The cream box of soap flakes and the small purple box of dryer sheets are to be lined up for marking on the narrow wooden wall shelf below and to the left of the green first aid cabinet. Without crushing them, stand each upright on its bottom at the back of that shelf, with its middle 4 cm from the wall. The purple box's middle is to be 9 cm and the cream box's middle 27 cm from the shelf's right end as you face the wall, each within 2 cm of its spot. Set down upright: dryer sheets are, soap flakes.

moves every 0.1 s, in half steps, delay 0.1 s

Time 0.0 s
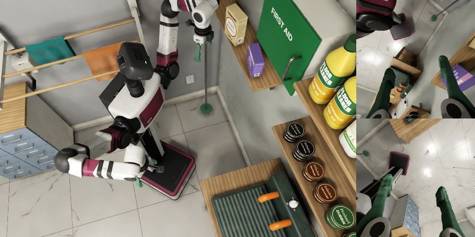C561 R439774335500600500449500414100e380715331 L507736465500600500551500586100e472706507

hold
R500502500 L500502500
R500508500e500508500 L500508500e500508500
R500516500e500518500 L500516500e500518500
R500524500e500526500 L500524500e498526499
R500532500e500532500 L500530500e498532499
R500538500e500538500 L500538500e500538500
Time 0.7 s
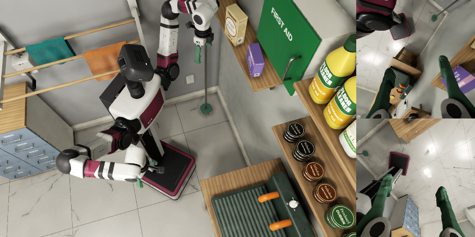C561 R439778335500600500449500414100e380720331 L507741465500600500551500586100e472711507

R500544500e501542498 L500546500e501542503
R500552500e500544496 L500552500e504546506
R500546500e501542498 L500546500e503542504
R500540500e500540500 L500540500e502540501
R500540500e500540500 L500540500e500540500
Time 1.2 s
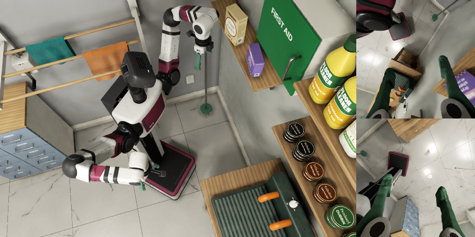C561 R439791335500600500449500414100e380732331 L507753465500600500551500586100e472723508

R500540500e500540500 L500540500e500540500
R500536500e499538502 L500536500e498538499
R500538500e500540500 L500538500e500540500
R500538500e500540500 L500538500e500540500
R500540500e500540500 L500540500e500540500
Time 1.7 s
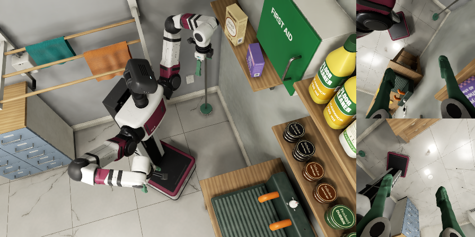C561 R439802335500600500449500414100e380743331 L507765465500600500551500586100e472734508

R500540500e500540500 L500540500e500540500
R500538500e500540500 L500538500e498540499
R500540500e500540500 L500540500e500540500
R500540500e500540500 L498540499e500540500
R500540500e500540500 L500540500e499540502
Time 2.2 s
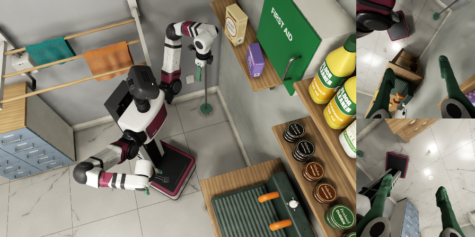C561 R439813335500600500449500414100e380755331 L507776465500600500551500586100e472746508

R500538500e500540500 L499538502e500540500
R500538500e500540500 L500538500e498540499
R500538500e500540500 L500540500e498540499
R500540500e500540500 L500540500e500540500
R500542500e500540500 L500540500e500540500
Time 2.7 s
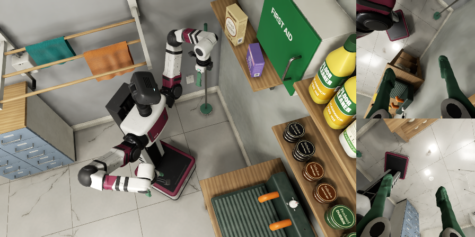C561 R440824335500600500449500414100e380766331 L507787465500600500551500586100e472757508

R500540500e500540500 L500540500e500540500
R500540500e498542499 L500542500e500540500
R500538500e500540500 L500538500e500540500
R499538502e500540500 L500536500e498538499
R500538500e500540500 L500538500e500540500
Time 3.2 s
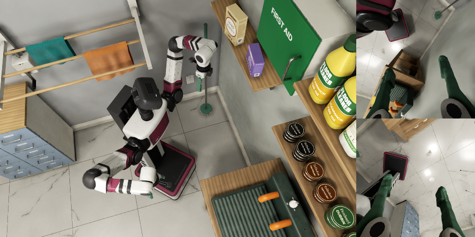C561 R440836335500600500449500414100e380777331 L507798465500600500551500586100e472768508

R500540500e500540500 L500542500e500540500
R500540500e500540500 L500540500e500540500
R500536500e499540502 L500536500e498538499
R500528500e498536504 L500528500e496536494
R500520500e500528504 L500520500e496526494
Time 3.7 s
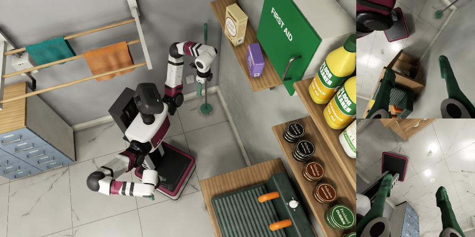C561 R439846335500600500449500414100e380788331 L507809465500600500551500586100e472779507

R500514500e499516502 L500512500e498514499
hold
L499502502
hold
hold
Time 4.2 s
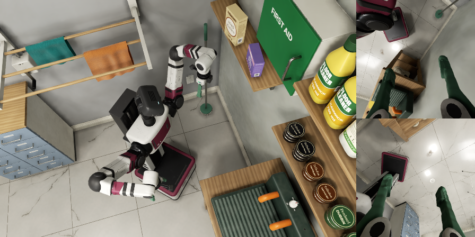C561 R440849335500600500449500414100e380790332 L507811465500600500551500586100e472781507

hold
L503498499497494501465
L507494499494486499500
L513488502487474498500
L519484503482462500500
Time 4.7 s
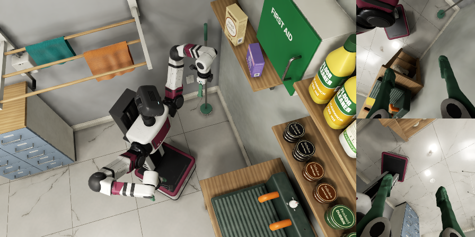C561 R439849335500600500449500414100e380790332 L508809465501600495541504591100e473782508

L522482505480456503500
L522480505479454503500
R500500500 L523478503479452503500
L524478505478452504500
L524478505478454504500
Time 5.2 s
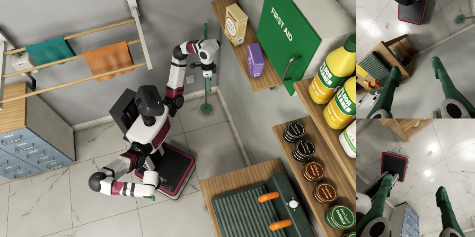C561 R439849335500600500449500414100e380790331 L515803466504597475497525597065e477787513

L524476505478454504500
L526476506478454504500
L525476508478454504500
L523476507478452504500
L523476507478452504500
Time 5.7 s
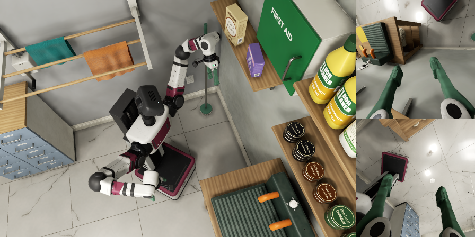C561 R440849335500600500449500414100e380790331 L522797468516590458455544578065e480791516

L525476508477454506500
L527476509475454505500
L524476510475454505500
L526476511476454508500
L526476511476454508500
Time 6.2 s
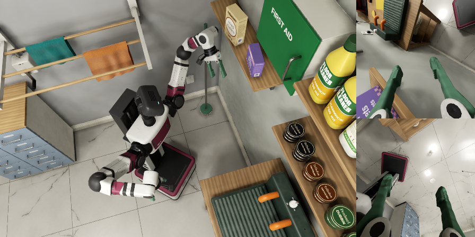C561 R440849335500600500449500414100e380790331 L529790471531580449425554538065e481794519

L526476511474454507500
L526478511472456506500
L527478514472456506500
L527478514474456507500
L527478514474456507500
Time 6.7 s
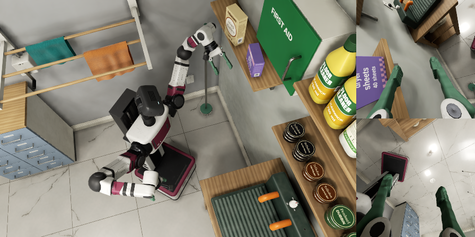C561 R440849335500600500449500414100e380790331 L536784475549569447415552488065e481796520

L525480513472456506500
L527480514470456505500
L528482516470456507500
L528484516470456507500
L529486517470458505500
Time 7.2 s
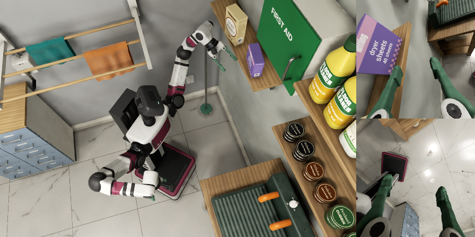C561 R439849335500600500449500414100e380790332 L543779478565559452425538445065e481797521

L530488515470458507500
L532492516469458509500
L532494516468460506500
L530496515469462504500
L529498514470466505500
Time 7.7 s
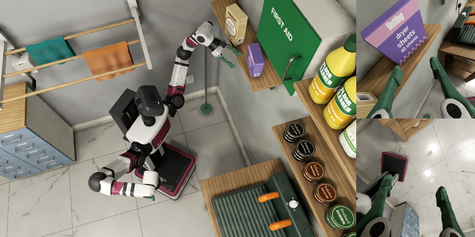C561 R439849335500600500449500414100e380790332 L552776483579551465455509411065e481797522

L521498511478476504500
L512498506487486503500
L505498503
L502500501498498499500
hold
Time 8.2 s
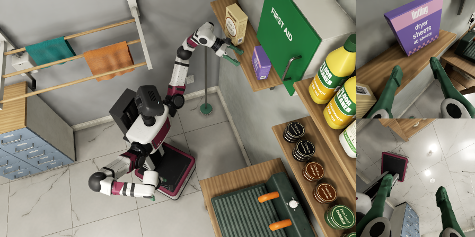C561 R439849335500600500449500414100e380790332 L556776485582548470467497406065e481797521

hold
L501494498501500498500
L505486494502500496500
L515482488502498492500
L525482481499496488500
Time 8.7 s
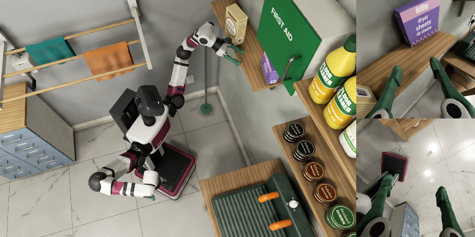C561 R439849335500600500449500414100e380790332 L558774484584546471468499405065e480794520

L531498478
L532516480498498499500
L522520487
L510516494498500504500
L503508499
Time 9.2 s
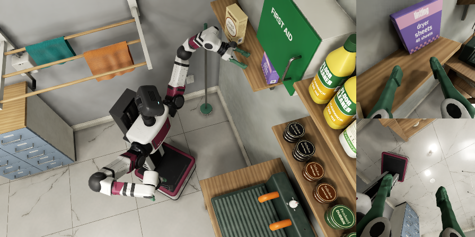C561 R440849335500600500449500414100e380790332 L564776479585544472469498405065e481793518

hold
hold
hold
L493496505502500501497
L482492513504500502500
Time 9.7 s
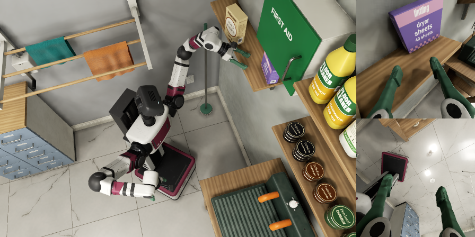C561 R440849335500600500449500414100e380790332 L564776480585545472469499405065e481793518

L466488528505502503500
L454484542507502504500
L441480555509504505500
L433482565509508505500
L432486573508510506500
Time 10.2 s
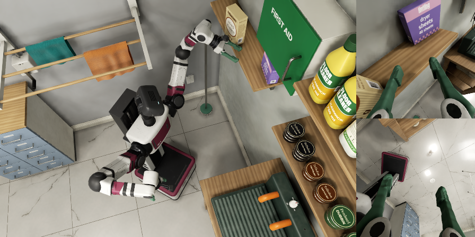C561 R439849335500600500449500414100e380790331 L550772492582549472465504406062e478796522

L434490577508508506500
L441496582507504504500
L448500586506502501500
L454506587507492504500
L461510586505480507500
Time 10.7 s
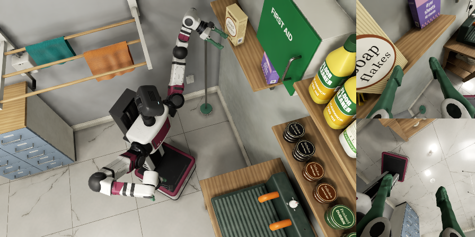C561 R439849335500600500449500414100e380790331 L536770512580552471461508408062e475798524

L472510573504470509500
L484512559503466513500
L500516549501466512500
L512520542499470511500
L514516530499478511500
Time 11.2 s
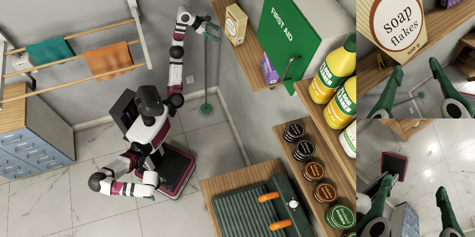C561 R439849335500600500449500414100e380790331 L531775531579561495489506401062e470797524

L512512517499488506500
L505504507499494502500
hold
hold
hold
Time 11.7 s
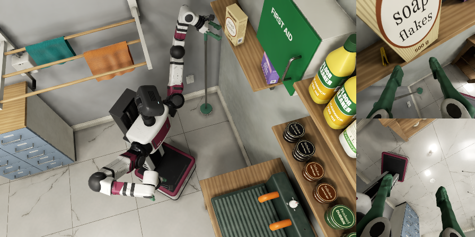C561 R439849335500600500449500414100e380790332 L533776533578563500495505400062e471796524

L507500504
L517502506
L529502508499500497500
L538500508500500496500
R500500500 L538500506500500496500
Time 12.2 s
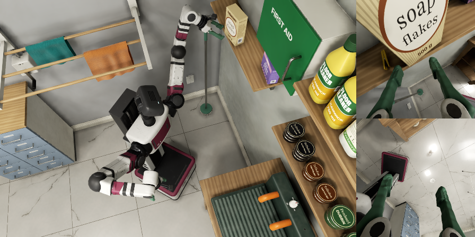C561 R439849335500600500449500414100e380790332 L539776535579562499495505400062e474796523

L532498503
L526498497499500497500
L522498493497500496500
L522498491497502496500
L525500486499504497500
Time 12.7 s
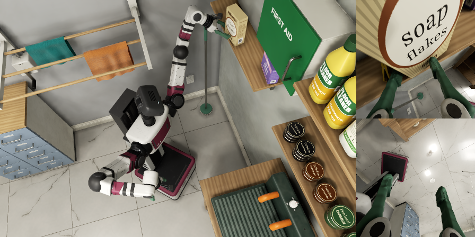C561 R439849335500600500449500414100e380790331 L546776534580560498495504400062e477795521

L534502481500506496500
L540502478500508496500
L545500478500512496500
L548500475498514495500
L547500474498512495500
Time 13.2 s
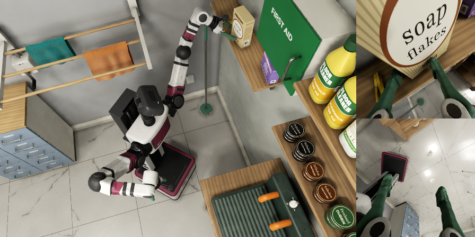C561 R439849335500600500449500414100e380790331 L556776529582556490486503401062e482794519

L547500474498512495500
L546500476498510495500
L546500476499506493500
L544500475
L539500475500502496500
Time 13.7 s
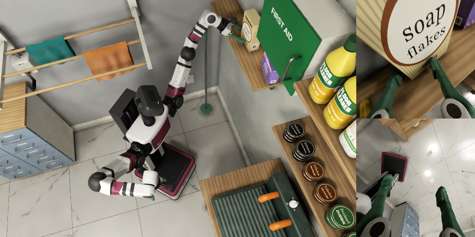C561 R439849335500600500449500414100e380790331 L567776523584552483479503402062e487794516

L531498480500500496500
L523498485500500496500
L516500490
L510500494
L506500496498500499500
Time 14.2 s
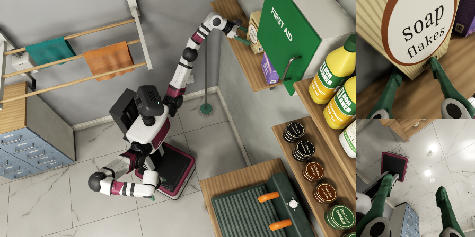C561 R439849335500600500449500414100e380790331 L573776519585550483479504402062e490793514

L504500497
hold
hold
L493502501
L481502502501500503503
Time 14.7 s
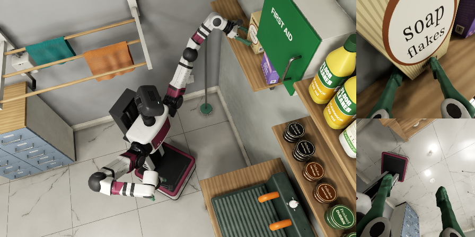C561 R439849335500600500449500414100e380790331 L573776519585550483479503402062e489794515

L462498501
L442492500503500504500
L428476495
L423460492501498503500
L423452488504498502500
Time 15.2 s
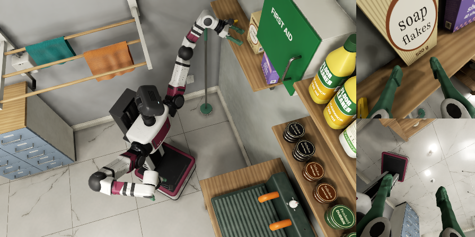C561 R440849335500600500449500414100e380790332 L557771519584551484479504402065e481793518

L426452487504498500500
L434458489504498500500
L446466491503500499500
L465478494503500499500
L481488497
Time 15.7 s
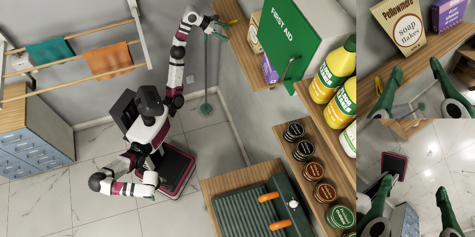C561 R439849335500600500449500414100e380790331 L541761516585551487481508402065e472787515

L492494498
hold
hold
hold
R500504500 L500506500
R500518500e500518500 L500518500e499520502
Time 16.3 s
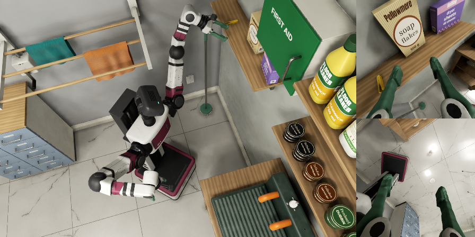C561 R439849335500600500449500414100e380790331 L540760515585551487481508402065e471787515

R500534500e500534500 L501534503e500536500
R500544500e501542498 L500546500e499548506
R500548500e502542496 L501550498e498552513
R500544500e501540498 L500544500e499544506
R500534500e499538502 L500534500e500536496
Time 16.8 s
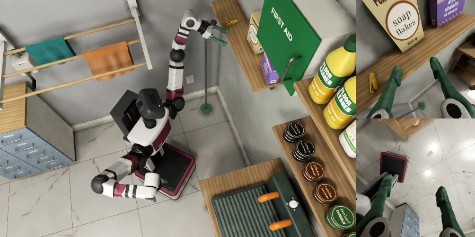C561 R439860335500600500449500414100e380801331 L540771515585551487481508402065e471799517

R500522500e499532506 L498522499e502522483
Le501510485
hold
hold
hold
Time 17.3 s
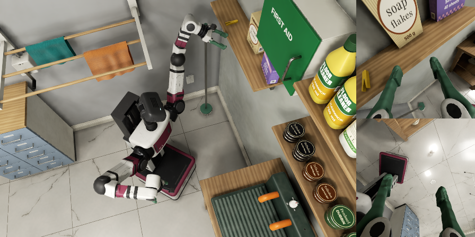C561 R439863335500600500449500414100e380805332 L540775515585551487481508402065e471801514

hold
L497496492496502498500
L493490483491506495500
L481484470481510493500
L472476457473516491500
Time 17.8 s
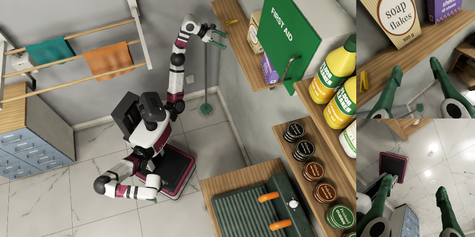C561 R440864335500600500449500414100e380805332 L539773513586549482478503403065e470802515

L460468442465524489500
L450462430459530488500
L441458421454540490500
L438454419453548492500
L439454422454556490500
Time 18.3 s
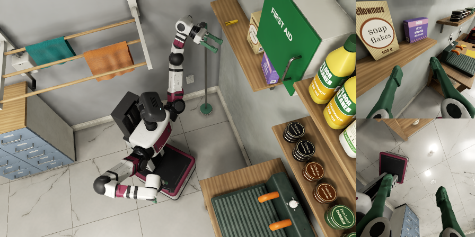C561 R439864335500600500449500414100e380805332 L527765497581530449455476414065e468806520

L440456427455564491500
L447460437457568492500
L456462446457570492500
L464466457459570493500
L470470467461566494500
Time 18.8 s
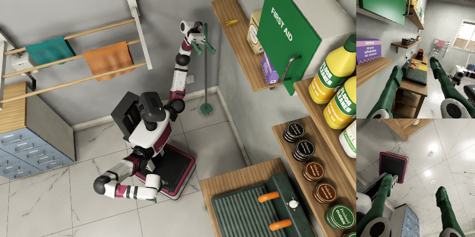C561 R439864335500600500449500414100e380805331 L510752477531490406414455476065e484818525

L477476475467556494500
L480482481474546498500
L484486487479538498500
L489488490482532500500
L494490490484530501500
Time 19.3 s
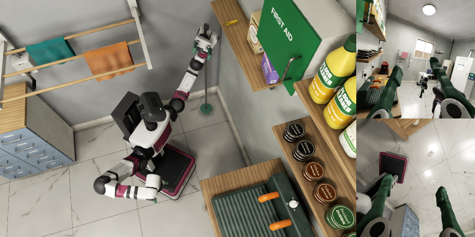C561 R439864335500600500449500414100e380805332 L505746471486464408414458529065e502826520

L495492493485528499500
L493492492487528500500
L493490492486528502500
L490490493485530504500
L493490492485536504500
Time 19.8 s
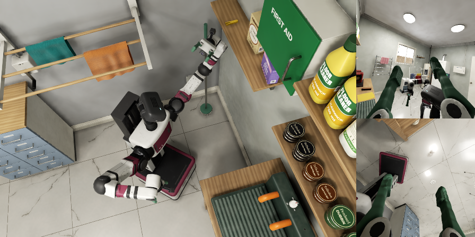C561 R440864335500600500449500414100e380805332 L503744469463452421427463557065e513831513

L496486489481546506500
L502484487479554510500
L503490490486536506500
hold
hold
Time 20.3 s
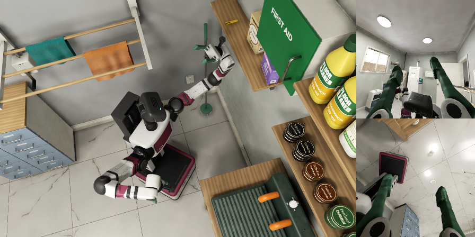C561 R440864334500600500449500414100e380805332 L503741466441439447455470584065e525835498

hold
R500500500
hold
L505494494496518504500
L511484492487548512500
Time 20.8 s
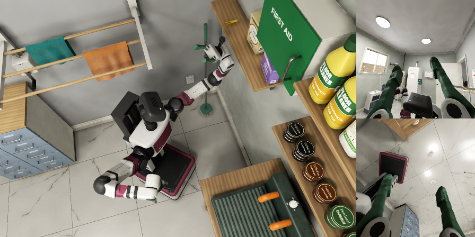C561 R440864335500600500449500414100e380805331 L502741467441438448456471585065e526835495

L523478485483568516500
L535478480483576516500
R501502498 L543476481486576515500
L550476485487576516500
L557480489486576515500
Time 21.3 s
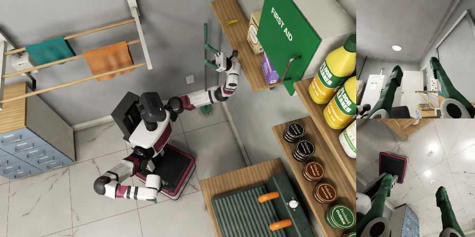C561 R440864335500600500449500414100e380805332 L511735463434425502523483596065e534836461

R499498502 L564482488484576514500
L570484486482576513500
L574486486478574512500
L578490488473574513500
L581494490472572515500
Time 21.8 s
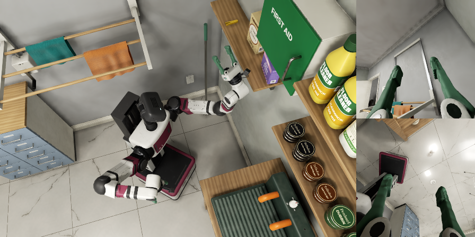C561 R439864335500600500449500414100e380805332 L530731459465425556583503556065e527828438

L589500489470570519500
L597504486469572522500
L600512483468570524500
L604520481469568527500
L607528483468566528500
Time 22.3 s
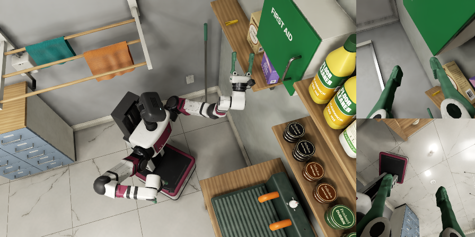C561 R439864335500600500449500414100e380805331 L556732453526445579595527488065e517815432

L607536487468564528500
L603544492468560528500
L592548495469556527500
L575546498470548523500
L558542500472538520500
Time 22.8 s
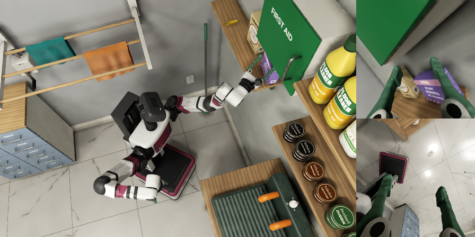C561 R439864335500600500449500414100e380805331 L583743449577480561564535431065e515805441

L539532502478528513500
L523520503485518508500
L513512505493508505500
L506504505496502503500
hold
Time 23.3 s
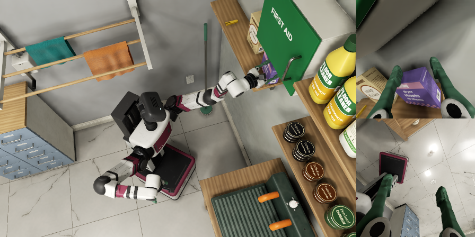C561 R439864335500600500449500414100e380805331 L591750448588496547546529416065e515802446

R500500500 L499500502500500500500
hold
hold
L496502503498498504500
L491506504496496507500
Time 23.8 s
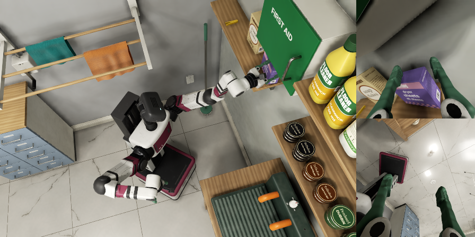C561 R439864335500600500449500414100e380805331 L591750448588496547546529416065e515803446

L479512505493492514500
L472520506490490520500
L471532508486492520500
L476542508479496519500
L483548507478496522500
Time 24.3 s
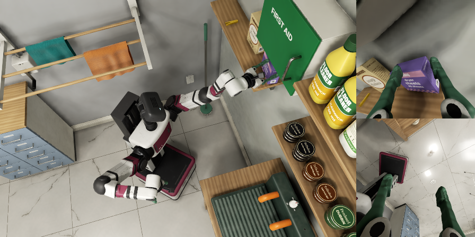C561 R439864335500600500449500414100e380805332 L585754449585512552547528417065e510797445

L484550505478496522500
L477546502478496520500
L476544499483494520500
L474544498485492521500
L477542497484492519500
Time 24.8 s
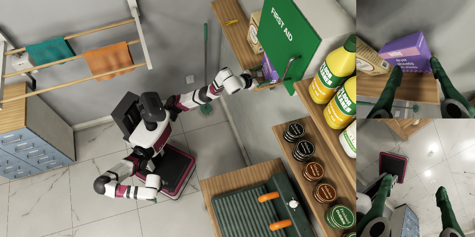C561 R439864335500600500449500414100e380805331 L579768450576540550546520414065e509796446

L496532500487494509500
L520522505489496499500
L532514512491500491500
L535506515496502487500
L531502514497502487500
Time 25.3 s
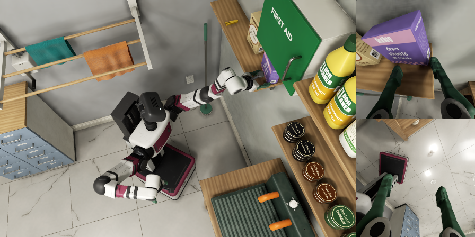C561 R439864335500600500449500414100e380805331 L582775451574547548549511413065e514801448

L525502513499500488500
L517500515499494488500
L514500516499486488500
L516500517498480490500
L516502517500480491500
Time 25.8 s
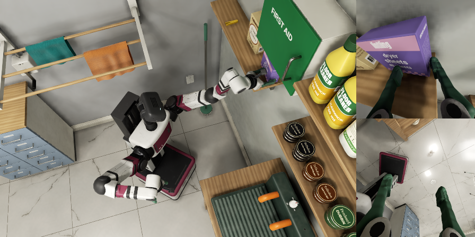C561 R439864335500600500449500414100e380805331 L588776456576539552555505417065e517804448

L510500516502488492500
L506500514502496492500
hold
hold
L499500502
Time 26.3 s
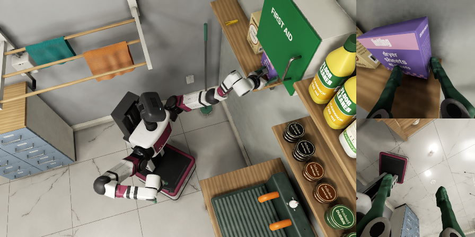C561 R440864335500600500449500414100e380805331 L590776459574534558562502421065e519806448

hold
hold
L494500495499500502500
L484498487499500506500
L465496480500500513500
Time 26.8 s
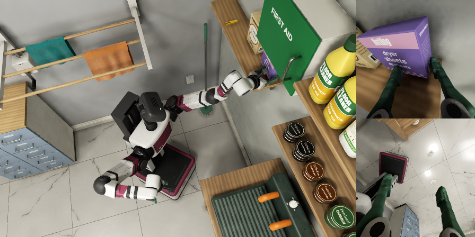C561 R440864335500600500449500414100e380805332 L589776458573535558562502421065e518805448

L448490474501498516535
L438470468503498508500
L430450469505500498500
L430438474508500493500
L436436476509498491500
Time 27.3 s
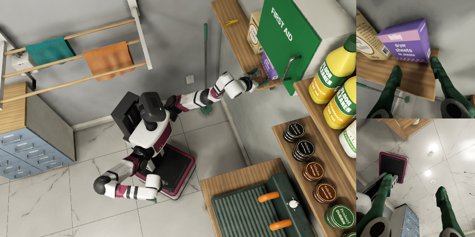C561 R439864335500600500449500414100e380805332 L573767450571537560561508422074e508797441

L443444480510498489500
L450452484507500490500
L470470489505500494500
L482482495504500496500
L494492499
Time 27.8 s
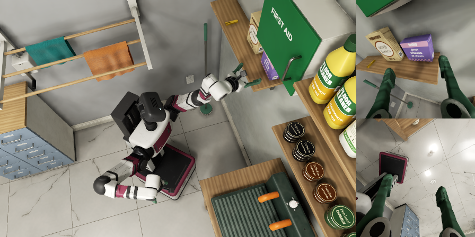C561 R439864335500600500449500414100e380805332 L560755446573527562563509422100e500792438

hold
hold
hold
hold
hold
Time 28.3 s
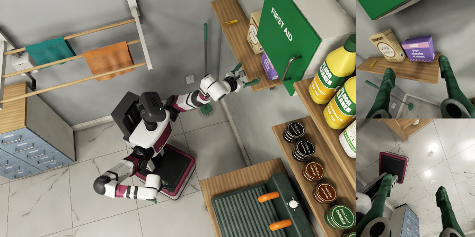C561 R439864335500600500449500414100e380805331 L560754446573527562563509422100e499792438

hold
hold
hold
hold
hold
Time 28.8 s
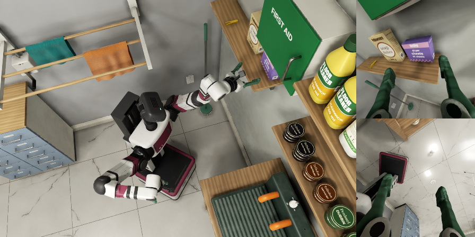C561 R439864335500600500449500414100e380805331 L560754446573527562563509422100e499792438

done
